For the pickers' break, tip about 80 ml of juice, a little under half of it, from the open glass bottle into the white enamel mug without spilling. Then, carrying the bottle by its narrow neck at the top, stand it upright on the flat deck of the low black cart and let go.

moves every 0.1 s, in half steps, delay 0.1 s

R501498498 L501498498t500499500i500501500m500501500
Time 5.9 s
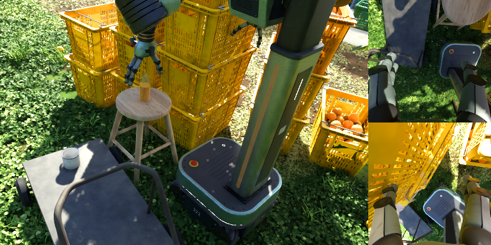C537 R594638627480595526597523490126t500425646i512574647m488574647e683566608 L477641504500600500571500570126t500575645i512426647m488426647e481555430

R502500496 L501502503502502501500t500491500i500509500m500509500
R502504492497502501500 L501508512508504502500t500488500i500512500m500512500
R503508481494502503500 L502514522516508504500t500489500i500511500m500511500
R503514472491504504500 L502522530522512505500t500492500i500511500m500511500
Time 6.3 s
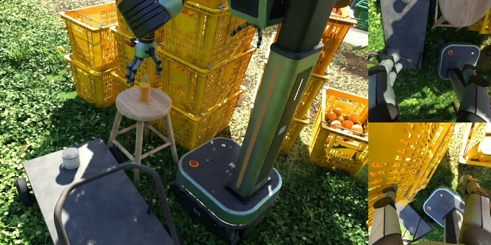C537 R594639625480595524596524488126t500425646i512574647m488574647e684566607 L477642507499600506574497567109t500564646i512438647m488438647e484558429

R505518464488504505500 L502530539529512506500t500493500i500511500m500511500
R506520454487506507500 L502532544532514508500t500494500i500511500m500511500
R507522447485508508500 L502530544531514510500t500494500i500511500m500511500
R508522441482510509500 L501532546533514510500t500494500i500511500m500511500
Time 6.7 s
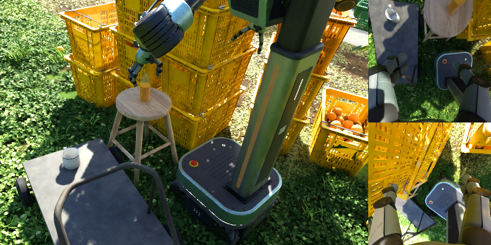C537 R595643615476596516595527481126t500425646i512574647m488574647e686569598 L477649517496596528581487558088t500556646i512451647m488451647e496570426

R508520441482510509500 L501532546535514511500t500493500i500510500m500510500
R507518447484510510500 L501532546535514511500t500492500i500504500m500504500
R505514455486508506500 L502532544533512510500t500491500i500504500m500504500
R505510464488508505500 L503534547534512513500t500491500
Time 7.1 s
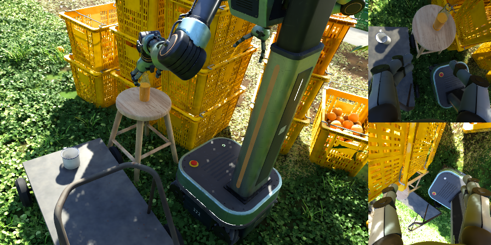C537 R596648604471596506591529471126t500425646i512574647m488574647e689570589 L477656527492585552587481545071t500547646i512459647m488459647e512583427

R504506475491506504500 L502534548533510515500t500499500i500504500m500504500
R502504483495504502500 L502536548533510515500t500489498i500512498m500512498
R501502489497502501500 L502538553532510517500t500498499i500502499m500502499
L500538552531508518500t500487498i500506499m500506499
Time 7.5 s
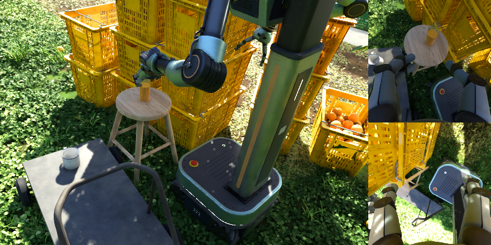C537 R597649599469595503589530467126t500425646i512574647m488574647e690570584 L477664538488569571592481534054t500538645i512467646m488467646e527596436

L501538555529508518500t500502501i500494501m500494501
L502538553527510517500
L502540553526510518500t500506501
L500540552526506518500
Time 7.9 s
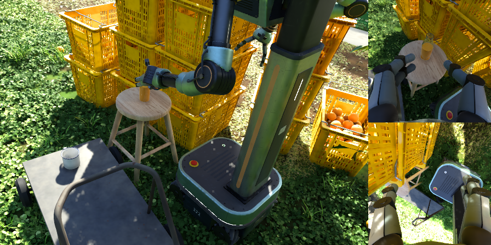C537 R597649599469595503589530467126t500425646i512574647m488574647e690570585 L478673551485550585596487524060t500539646i512462647m488462647e535606450

L500536552526504518500
L501534550526502520500
L502530544523498521500
L501522532516494517500
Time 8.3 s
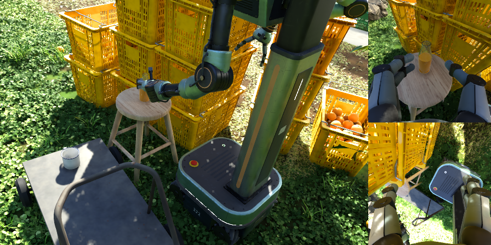C537 R597649599469595503589530467126t500425646i512574647m488574647e690570585 L478680562480531593597496522062t500540646i512461647m488461647e536612466

L499512520510494512500
L500504509
hold
L501500498
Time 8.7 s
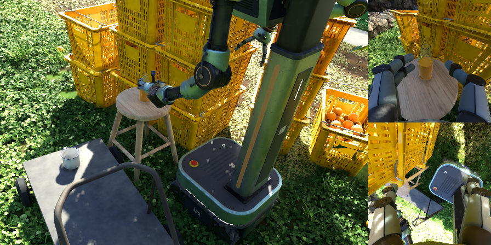C537 R597649599469595503589530467126t500425646i512574647m488574647e690570585 L478682564476526594597500524062t500540646i512461647m488461647e536613470

hold
L500500500t500497500i500503500m500503500
L493502510t500495499
L486508522t500498500
L480514543t500496499i500503499m500503499
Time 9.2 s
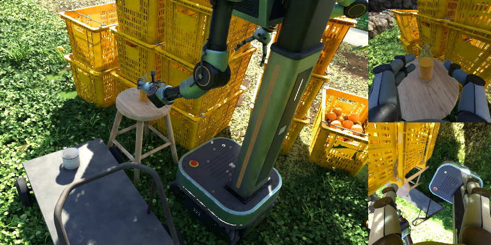C537 R597649599469595503589530467126t500425646i512574647m488574647e690570585 L476683567477526594597500524056t500537645i512464647m488464647e534614473

R500500500 L474520559t500488498i500510498m500510498
L476520559t500495500i500505500m500505500
L481516553500500500500i500502500m500502500
L487510538t500490498i500508499m500508499
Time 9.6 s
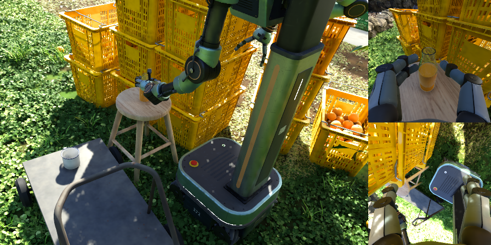C537 R597649600469595503589530467126t500425646i512574647m488574647e690570585 L472687579477526594597500524044t500531645i512469646m488469646e527615487

L491506525t500501501i500500501m500500501
L499502511i500499501m500499501
hold
hold
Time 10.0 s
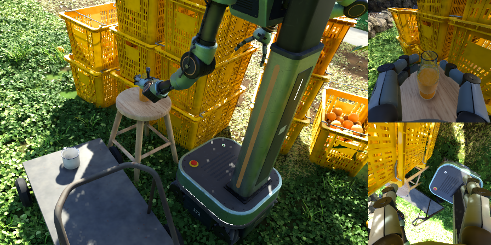C537 R597649600469595503589530467126t500425646i512574647m488574647e690570585 L471688583477526594597500524044t500531646i512470647m488470647e525615491

Lt500496500i500504500
Lt500494500i500505500
Li500505500
Lt500494500i500505500
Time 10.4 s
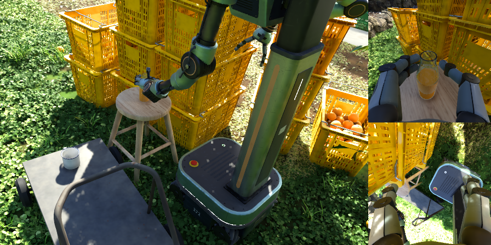C537 R597649600469595503589530467126t500425646i512574647m488574647e690570585 L471688583477526594597500524037t500526646i512474647m488469647e525615491

Lt500494500i500505500
Lt500494500i500505500
Lt500496499i500503499m500503499
Lt500488495i500510496m500511497
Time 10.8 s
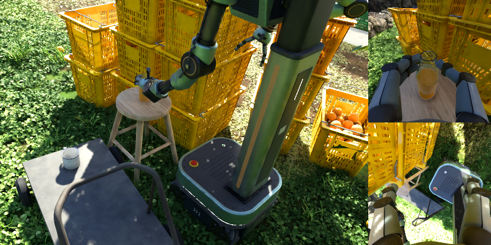C537 R597649600469595503589530467126t500425646i512574647m488574647e690570585 L471688583477526594597500524032t500522646i512476647m488469647e525615491

Lt500479490i500518493m500518495
Lt500475488i500521492m500522494
Lt500475488
Lt500475488i500522492m500523494
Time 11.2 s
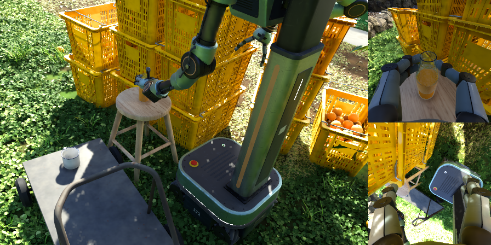C537 R597649600469595503589530467126t500425646i512574647m488574647e690570585 L471687583477526594597500524029t500520645i512478646m488471646e525615491

Lt500474488
hold
Li500522492m500523493
hold
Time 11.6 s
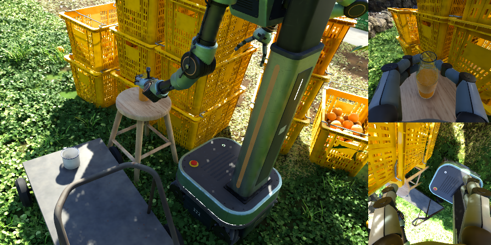C537 R597649600469595503589530467126t500425646i512574647m488574647e690570585 L471687583477526594597500524028t500520645i512478646m488471646e525615491

L496492498500498500500
L492480498500496500500
L481460497502494501500
L471444496502490501500
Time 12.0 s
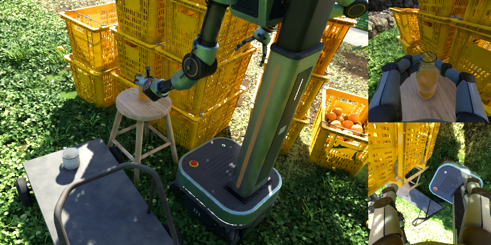C537 R597649600469595503589530467126t500425646i512574647m488574647e690570585 L469684583474526593596500527028t500520645i512478646m488471646e527615488

L455436488499484502500
L441430483499480506500
L426430477496478512500
L420436472495478513500
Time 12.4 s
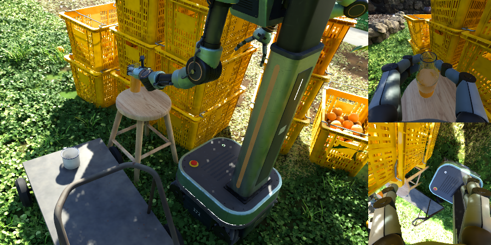C537 R597649600469595503589530467126t500425646i512574647m488574647e690570585 L456670579460527588592505540028t500520645i512478646m488471646e529615480

L417442468494476515500
L415444464491474518500
L415450460490472519500
L412452456489470521500
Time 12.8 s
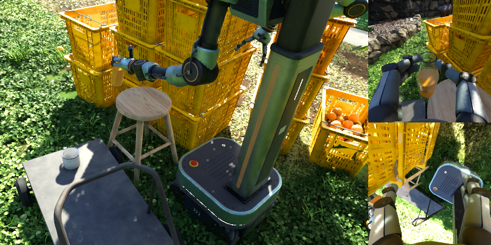C537 R597649600469595503589530467126t500425646i512574647m488574647e690570585 L436658571441526577581519556028t500520645i512478646m488471646e524614476

L419462456487472520500
L420462451484470521500
L424468447483470520500
L428472444482470518500
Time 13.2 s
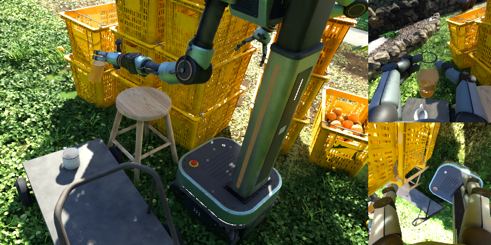C537 R597649600469595503589530467126t500425646i512574647m488574647e690570585 L418651560423523560564536568028t500520645i512478646m488471646e519613474

L434476441482470518500
L437480440482470518500
L440480437480470517500
L446484435479470514500
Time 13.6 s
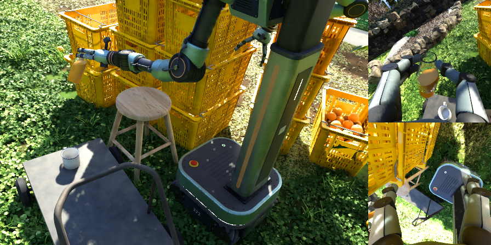C537 R597649600469595503589530467126t500425646i512574647m488574647e690570585 L404647547410520538543553574028t500520645i512478646m488471646e513612474

L449490433477470513500
L453492430478472511500
L459494427477472510500
L464496427477470510500
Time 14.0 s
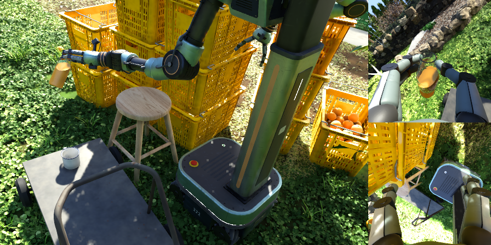C537 R597649600469595503589530467126t500425646i512574647m488574647e690570585 L393646531402516515522567570028t500520645i512478646m488471646e508610475

L472500429477472509500
L477502432478474507500
L486502441482478504500
L490502450485480503500
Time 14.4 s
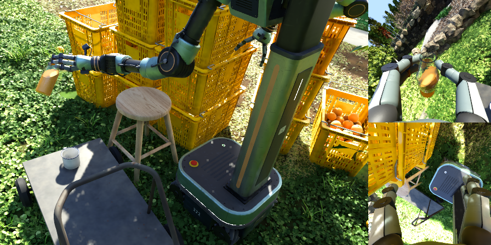C537 R597649599469595503589530467126t500425646i512574647m488574647e690570585 L387647516401512494506578562028t500520645i512478646m488471646e505609477

L496502464490486502500
L499500477493492501500
L500498487495496502500
hold
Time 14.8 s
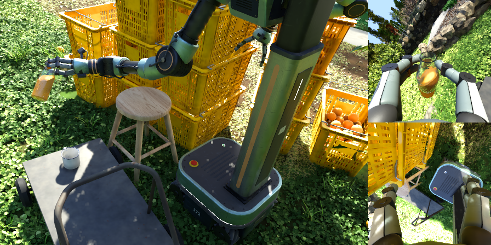C537 R597649599469595503589530467126t500425646i512574647m488574647e690570585 L386647510402511486501582558028t500520645i512478646m488471646e504609477

hold
hold
L502496501
hold
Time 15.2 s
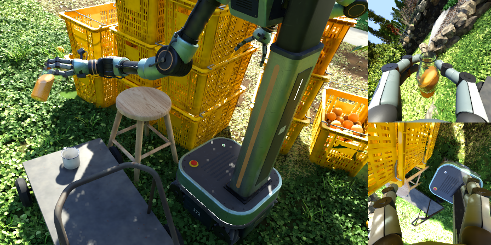C537 R597649599469595503589530467126t500425646i512574647m488574647e690570585 L386647510402511486500582558028t500520645i512478646m488471646e503609477

L503494499
hold
L503494499
hold
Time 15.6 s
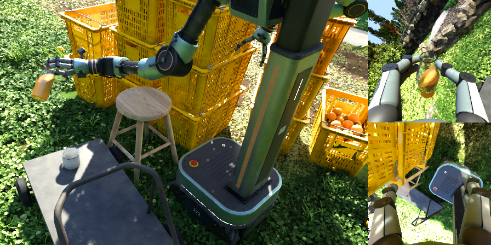C537 R597649599469595503589530467126t500425646i512574647m488574647e690570585 L386647510402511486500582558028t500520645i512478646m488471646e504609477

hold
hold
R503502499 L503500499
R503508499e501506503 L503506499e500508500
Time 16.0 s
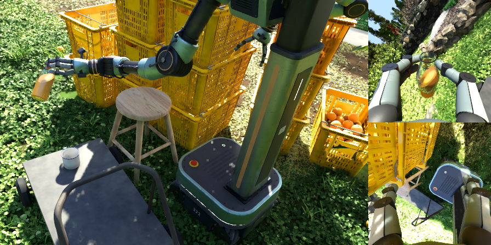C537 R597649599469595503589530467126t500425646i512574647m488574647e690570584 L386647510402511486500582558028t500520645i512478646m488471646e504609477

R501514498e502514505 L500512500e500518500
R500520500e500522504 L500518500e498524499
R500526500e501528503 L500522500497500501500e500528500
R501534498e499534502 L503530499e501536498
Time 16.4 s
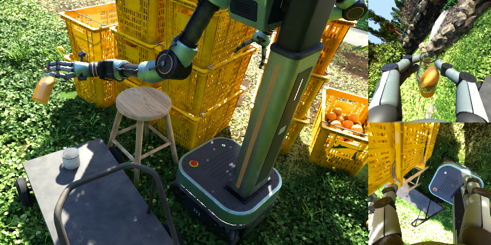C537 R597654600469595503589530467126t500425646i512574647m488574647e690575585 L386652510402511486500582557028t500520645i512478646m488471646e504614477

R501540498e500542500 L503538499e501542498
R501546498e499548493 L503544499e499544502
R503550499e499554481 L501548498e498544504
R503550499e497554480 L500546500e498542504
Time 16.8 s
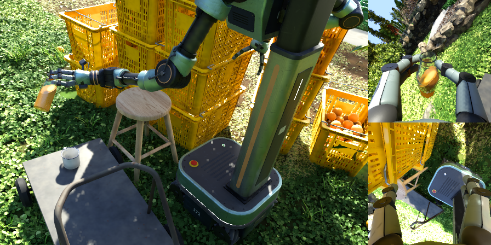C537 R597664599469595503589530467126t500425646i512574647m488574647e690585583 L386662510402510486500582557028t500520645i512478646m488471646e504623478

R500546500e498550487 L500542500e499542502
R500542500e498546495 L503540499e500542500
R501542498e499542497 L503540499e500542500
R503540499e502540501 L501538498e500542500
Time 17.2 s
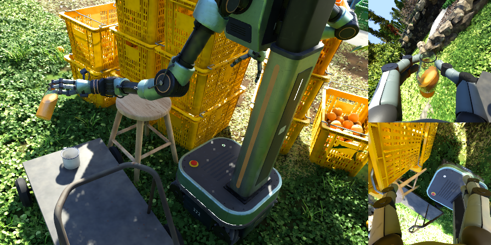C537 R597674600469595503589530467126t500425646i512574647m488574647e689596581 L386673510402511486500582557028t500520645i512478646m488471646e504633478

R503538499e502536505 L500534500e499540497
R501540498e501540503 L500536500e501540498
R501540498e499544497 L503538499e500542500
R501540498e500542500 L503538499e501542498
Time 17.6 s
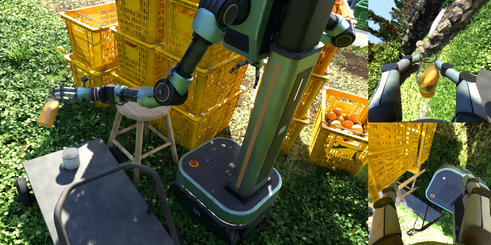C537 R597683599469595503589530467126t500425646i512574647m488574647e689605581 L386681510402510486500582557028t500520645i512478646m488471646e503642478

R500542500e499542502 L503540499e500542500
R502540501e500540504 L500536500e501542498
R503542499e501542498 L500540500e500542500
R501540498e500540500 L500536500e500542500
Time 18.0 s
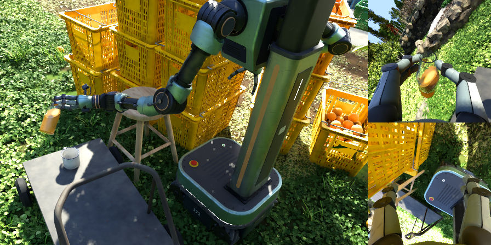C537 R597692600469595503589530467126t500425646i512574647m488574647e689614581 L386691510402510486500582557028t500520645i512478646m488471646e503651478

R501542498e499544497 L503540499e500542500
R500542500e500542500 L501538498e501542498
R500538500e502538505 L501536498e501542498
R500540500e499540502 L500538500e500542500
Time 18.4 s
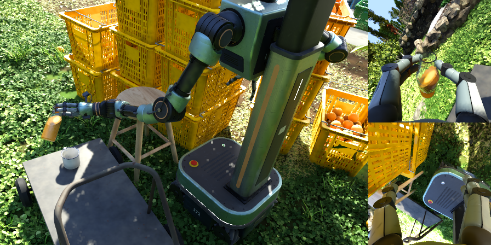C537 R597701600469595503589530467126t500425646i512574647m488574647e689623581 L386700510402510486500582557028t500520645i512478646m488471646e503660478

R503542499e501542503 L503540499e501544498
R501542498e500542500 L502540501e501542498
R501544498e499544497 L501540498e500542500
R500544500e498546495 L500540500e500542500
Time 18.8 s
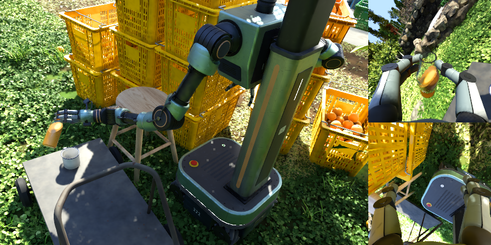C537 R597711599469595503589530467126t500425646i512574647m488574647e689633581 L386710510402511486500582557028t500520645i512478646m488471646e503670478

R500540500e500540504 L500538500e501542498
R503540499e500542500 L502538501e500542500
R503540499e501540503 L503538499e501542498
R500542500e500542500 L501540498e500542500
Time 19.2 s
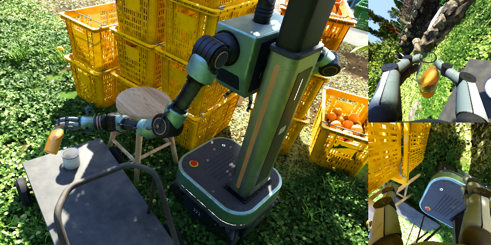C537 R597720599469595503589530467126t500425646i512574647m488574647e689642581 L386719510402510486500582557028t500520645i512478646m488471646e504679478

R500540500e499542502 L501538498e499542497
R501542498e501542498 L500538500e500542500
R501540498e500540500 L500538500e500542500
R500542500e501542498 L500538500e500542500
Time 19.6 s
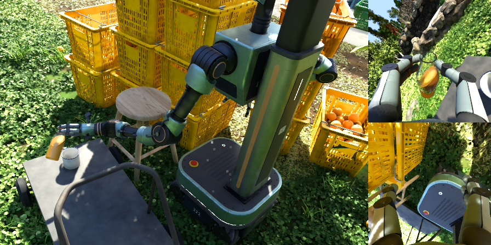C537 R597730599469595503589530467126t500425646i512574647m488574647e689652581 L386728510402510486500582557028t500520645i512478646m488472646e503688478

R500542500e500542500 L502538501e501542498
R502542501e501540503 L503538499e501542498
R503540499e499540502 L501538498e501542498
R501536498e502536505 L500534500e499540497
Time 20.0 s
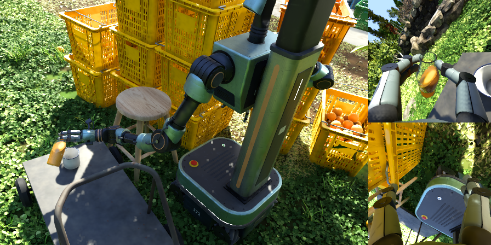C537 R597739600469595503589530467126t500425646i512574647m488574647e689661581 L386737510402510486500582557028t500520645i512478646m488471646e504698478

R500532500e503530520 L500530500e501542494
R500524500e504522527 L500522500e502536492
R500518500e502516514 L501516498e500526496
R500512500e501512503 L501508498e501514498
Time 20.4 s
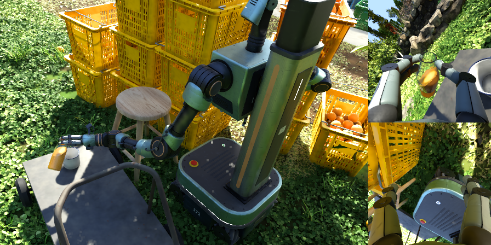C537 R597745599469595503589530467126t500425646i512574647m488574647e690666585 L386743510402510486500582557028t500520645i512478646m488472646e504705477

L503504499
hold
hold
L500498500
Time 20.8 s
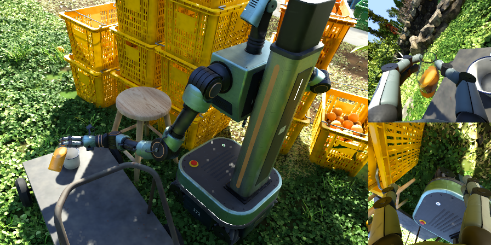C537 R597745599469595503589530467126t500425646i512574647m488574647e690667585 L386744510402510486500582557028t500520645i512478646m488472646e504706477

hold
hold
L500508504492498498500
L500520509483498498500
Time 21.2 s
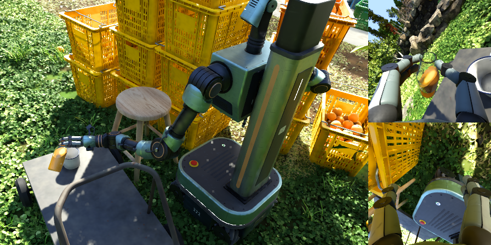C537 R597745599469595503589530467126t500425646i512574647m488574647e690667585 L386745511402511485501583556028t500520645i512478646m488472646e503706478

L500532513474496498500
L499540515468494497500
L499536515465496498500
L500528513465498498500
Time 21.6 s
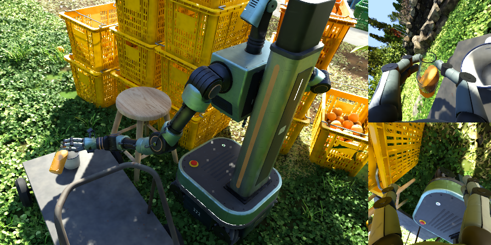C537 R597746599469595503589530467126t500425646i512574647m488574647e690667585 L386753514402509480501593536028t500520645i512478646m488472646e500705490

R503500499 L502516505467498498500
L502502496470498500500
L500496491477500501500
L499496493481500501500
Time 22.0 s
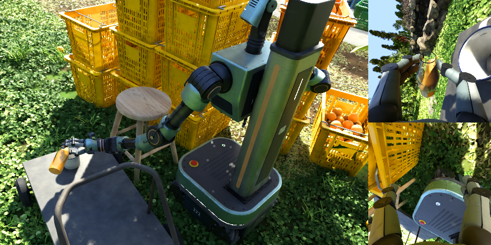C537 R597746599469595503589530467126t500425646i512574647m488574647e690667585 L386755514403505478501599516028t500520645i512478646m488472646e497703496

L500494496488500501500
L501496498493500501500t500473487
hold
L500496500496500500500
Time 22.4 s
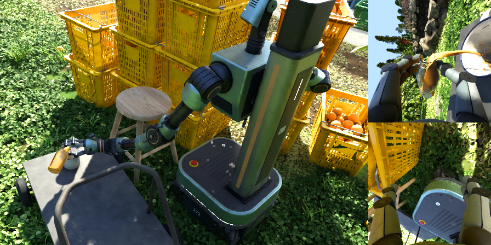C537 R597746599469595503589530467126t500425646i512574647m488574647e690667585 L386755513403503478500599510028t500520645i512478646m488472646e497703496

hold
hold
L500496500497500501500
L500496500495500502500
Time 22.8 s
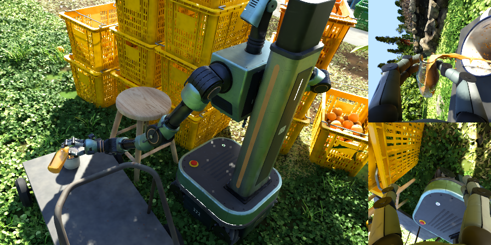C537 R597746599469595503589530467126t500425646i512574647m488574647e690667585 L386755513403503478501600509028t500520645i512478646m488472646e497703496

hold
L500496500496500500500
L500496500
L500496500497500501500
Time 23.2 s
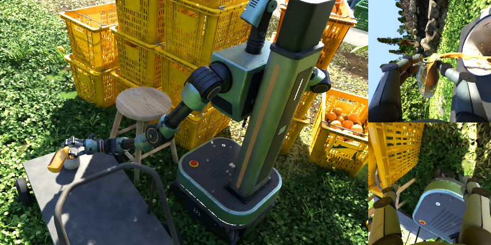C537 R597746599469595503589530467126t500425646i512574647m488574647e690667585 L386755513403502478500600506028t500520645i512478646m488472646e496703497

L500496500496500500500
hold
L503496499496500500500
hold
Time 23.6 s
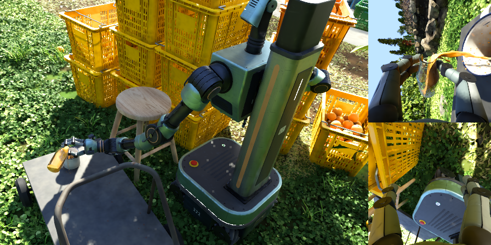C537 R597746599469595503589530467126t500425646i512574647m488574647e690667585 L386755513403502477501600504028t500520645i512478646m488472646e496703497

L500498500497500501500
L500498500496500503500
L500496500495500502500
hold
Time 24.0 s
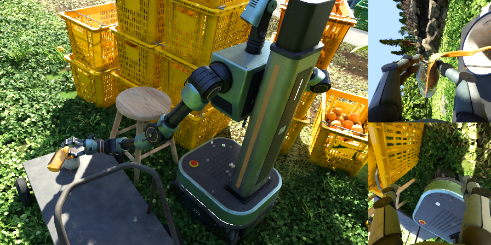C537 R597746599469595503589530467126t500425646i512574647m488574647e690667585 L386755513403500478500600502028t500520645i512478646m488472646e495702498

hold
L500496500496500500500
hold
hold
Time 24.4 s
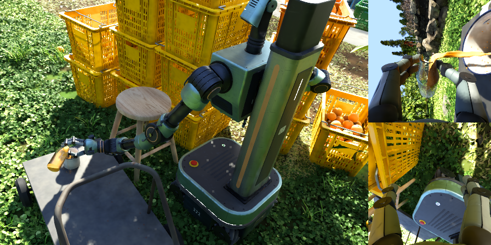C537 R597746599469595503589530467126t500425646i512574647m488574647e690667585 L386754513403500478500600500028t500520645i512478646m488472646e495702498

L502498505507500499500
L503500511519500499500
L502500510525500500500
L501500503528500499500
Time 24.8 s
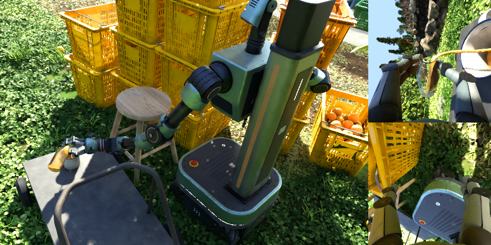C537 R597746599469595503589530467126t500425646i512574647m488574647e690667585 L386755515403504478501599512028t500520645i512478646m488472646e496703497

L499496497530500500500
L501492494530500500500
L503494495528500499500
L508502497526500498500
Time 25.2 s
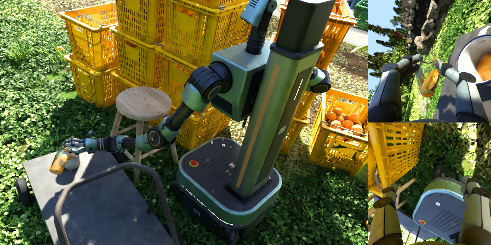C537 R597746599469595503589530467126t500425646i512574647m488574647e690667585 L386755514403510479502594535028t500520645i512478646m488472646e499705492

L509502500522500498500
L507498499518500500500
L506494497513498500500
L506496497509498500500
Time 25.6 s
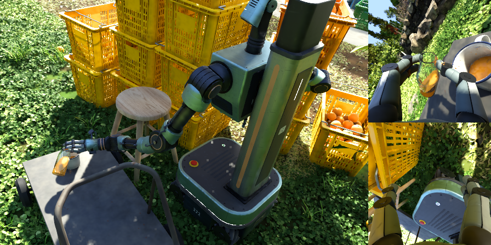C537 R597746599469595503589530467126t500425646i512574647m488574647e690667585 L388756514403514480503587548028t500520645i512478646m488472646e501706489

L503496499504500500500
hold
hold
hold
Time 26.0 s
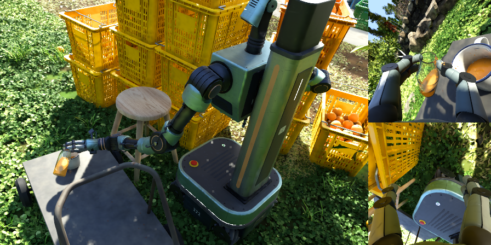C537 R597746599469595503589530467126t500425646i512574647m488574647e690667585 L388756514403515480503586551028t500520645i512478646m488472646e502706488

hold
L501496498
hold
L499498497
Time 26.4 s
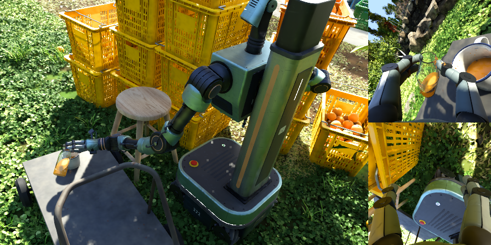C537 R597746599469595503589530467126t500425646i512574647m488574647e690667585 L388755514403515480503586551028t500520645i512478646m488472646e502706488

hold
hold
hold
hold
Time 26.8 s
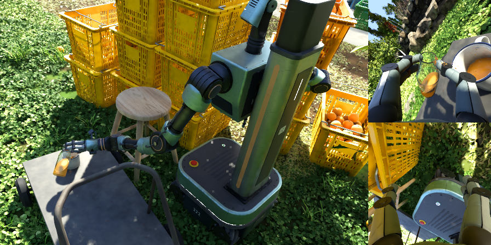C537 R597746599469595503589530467126t500425646i512574647m488574647e690667585 L388756514403515480503586550028t500520645i512478646m488472646e502706488

L505496498506500501500
L510494498513498500500
L516492495523496499500
L522488493532496499500
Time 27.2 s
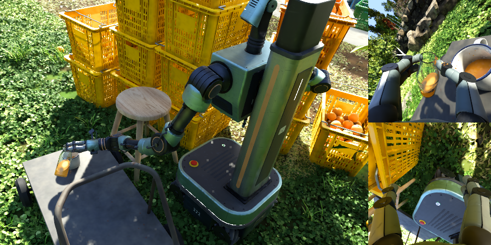C537 R597746599469595503589530467126t500425646i512574647m488574647e690667585 L390755513403517480502580559028t500520645i512478646m488472646e504707486

L528488490537494499500
L528488490536494501500
L531488489536492501500
L535488489536490501500
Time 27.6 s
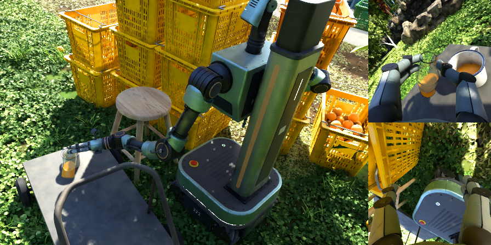C537 R597746599469595503589530467126t500425646i512574647m488574647e690667585 L396753511404523481499561580028t500520645i512478646m488472646e510708477

L538486488535490502500
L538488488535490502500
L540490487537490503500
L542494488537490503500
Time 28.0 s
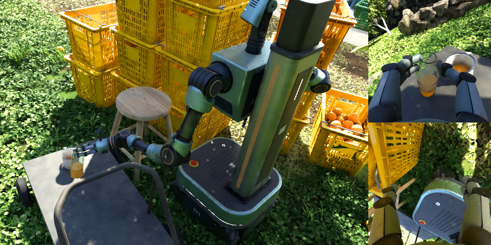C537 R597746599469595503589530467126t500425646i512574647m488574647e690667585 L405751509406527481492536593028t500520645i512478646m488471646e516709470

L540498487536488505500
L540502489536488505500
L539508491536490505500
L534516491533492506500
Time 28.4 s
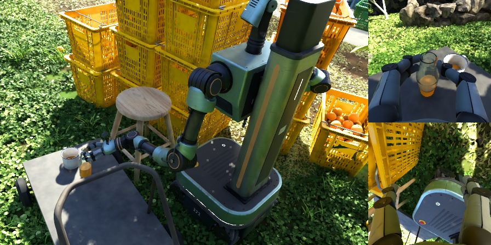C537 R597746599469595503589530467126t500425646i512574647m488574647e690667585 L413753506406529481483509598028t500520645i512478646m488471646e522709466

L527524492520494506500
L520528492
L511518497
L505506498501500498500
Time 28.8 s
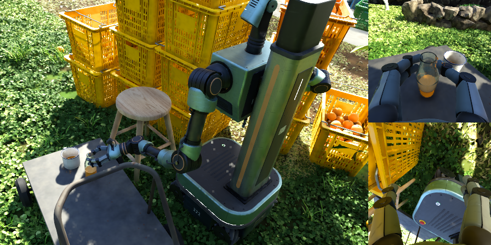C537 R597746599469595503589530467126t500425646i512574647m488574647e690667585 L418758505406529481480501598028t500520645i512478646m488471646e526709466

hold
hold
hold
L500498500
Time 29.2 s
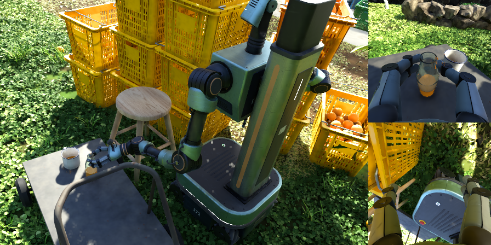C537 R597746599469595503589530467126t500425646i512574647m488574647e690667585 L418758505406529481480500598028t500520645i512478646m488471646e526709466

L500502500
L500506500
L500506500
L500506500
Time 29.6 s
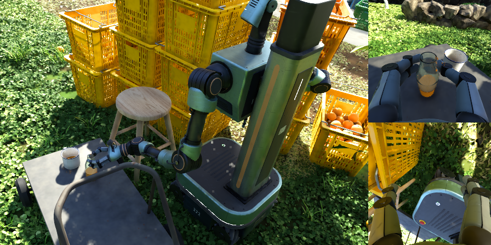C537 R597746599469595503589530467126t500425646i512574647m488574647e690667585 L418759505406529481480500598028t500520645i512478646m488471646e526709467

L500506500
L500508500
L501498498
hold
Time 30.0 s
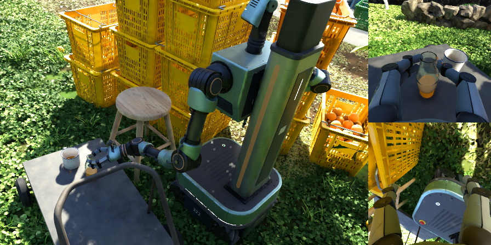C537 R597746599469595503589530467126t500425646i512574647m488574647e690667585 L417759505406529481480500598028t500520645i512478646m488471646e525709467

hold
hold
hold
hold
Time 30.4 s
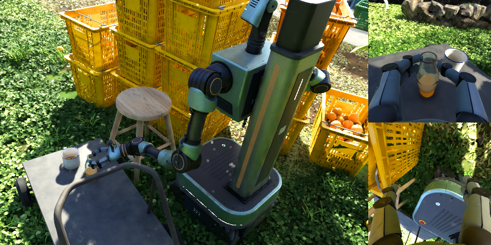C537 R597746599469595503589530467126t500425646i512574647m488574647e690667585 L417759505406529481480500598028t500520645i512478646m488471646e525709467

Lt500483493i500513496m500514497
Lt500497499i500502500m500503500
Lt500501500i500499500m500499500
Lt500502500i500498500m500498500
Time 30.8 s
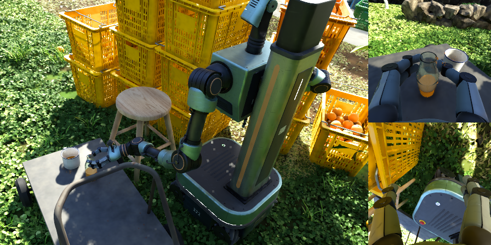C537 R597746599469595503589530467126t500425646i512574647m488574647e690667585 L417759505406529481480500598031t500522645i512477647m488470647e525709467

Lt500503500i500497500m500497500
Lt500507500i500495500m500495500
Lt500508500i500495500m500496500
Lt500506500m500499500
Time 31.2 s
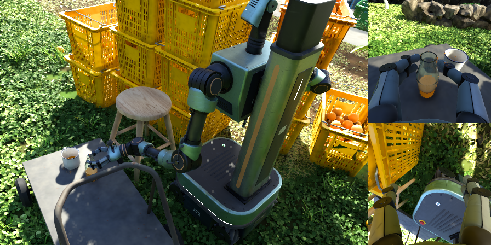C537 R597746599469595503589530467126t500425646i512574647m488574647e690667585 L418759505406529481480500598042t500528645i512472647m488466646e525709467

Lm500503500
Lm500504500
L506496501t500508500i500492500m500496500
L517490502t500516500i500484500m500486500
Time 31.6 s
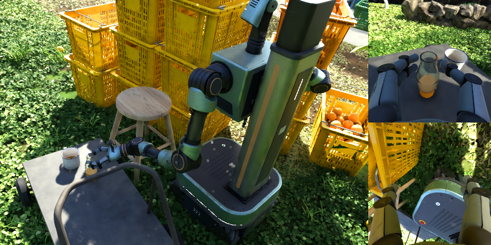C537 R597746599469595503589530467126t500425646i512574647m488574647e690667585 L418759505406529481480500598047t500532645i512469647m488468647e526709467

L530478507t500516500i500483500m500485500
L546462511
L555448511
L553438510
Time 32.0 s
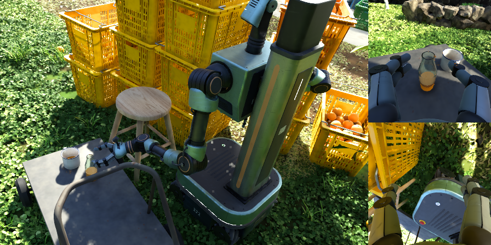C537 R597746599469595503589530467126t500425646i512574647m488574647e690667585 L427752507406530481480500598077t500548645i512453647m488453647e534709464

L542442506
L529458506
L516474504
L506488501
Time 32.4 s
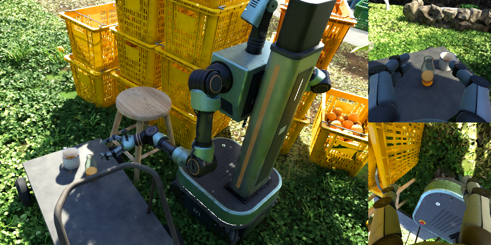C537 R597746599469595503589530467126t500425646i512574647m488574647e690667585 L434742508406530481480500598078t500548645i512453647m488453647e541708462

L501496498
hold
hold
hold
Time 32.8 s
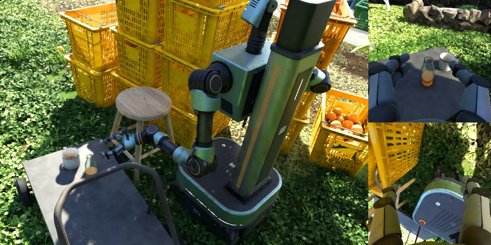C537 R597746599469595503589530467126t500425646i512574647m488574647e690667585 L434742508406529481480500598078t500548645i512453647m488453647e541708462

hold
L499500502
L499502502
hold
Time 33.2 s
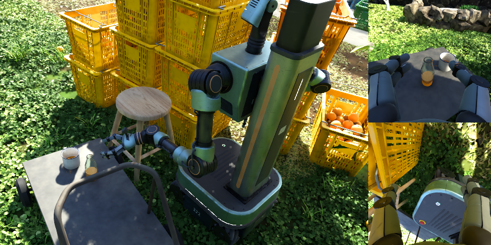C537 R597746599469595503589530467126t500425646i512574647m488574647e690667585 L434742508406529481480500598078t500548645i512453647m488453647e541708462

hold
hold
hold
hold
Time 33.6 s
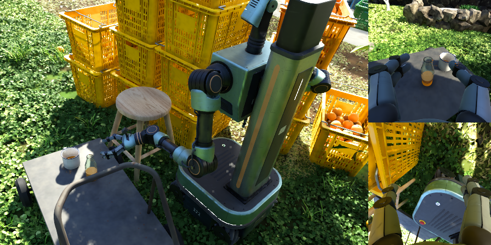C537 R597746599469595503589530467126t500425646i512574647m488574647e690667585 L434742508406529481480500598078t500548645i512453647m488453647e541708462

hold
hold
hold
hold
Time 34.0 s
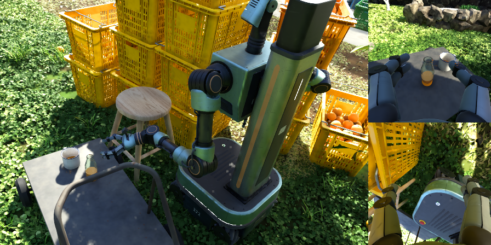C537 R597746599469595503589530467126t500425646i512574647m488574647e690667585 L434742508406529481480500598078t500548645i512453647m488453647e541708462

hold
hold
hold
hold
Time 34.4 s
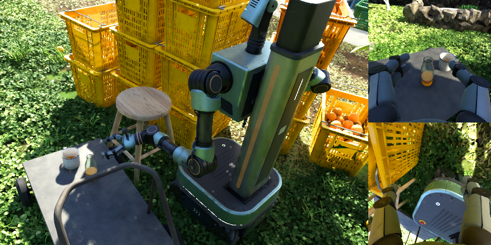C537 R597746599469595503589530467126t500425646i512574647m488574647e690667585 L434742508406529481480500598078t500548645i512453647m488453647e541708462

hold
hold
hold
hold
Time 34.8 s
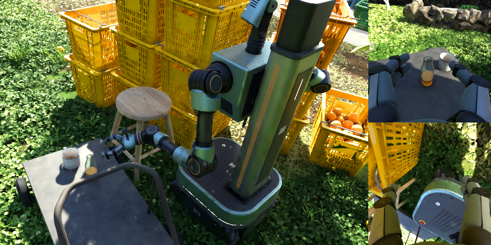C537 R597746599469595503589530467126t500425646i512574647m488574647e690667585 L434742508406529481480500598078t500548645i512453647m488453647e541708462

done
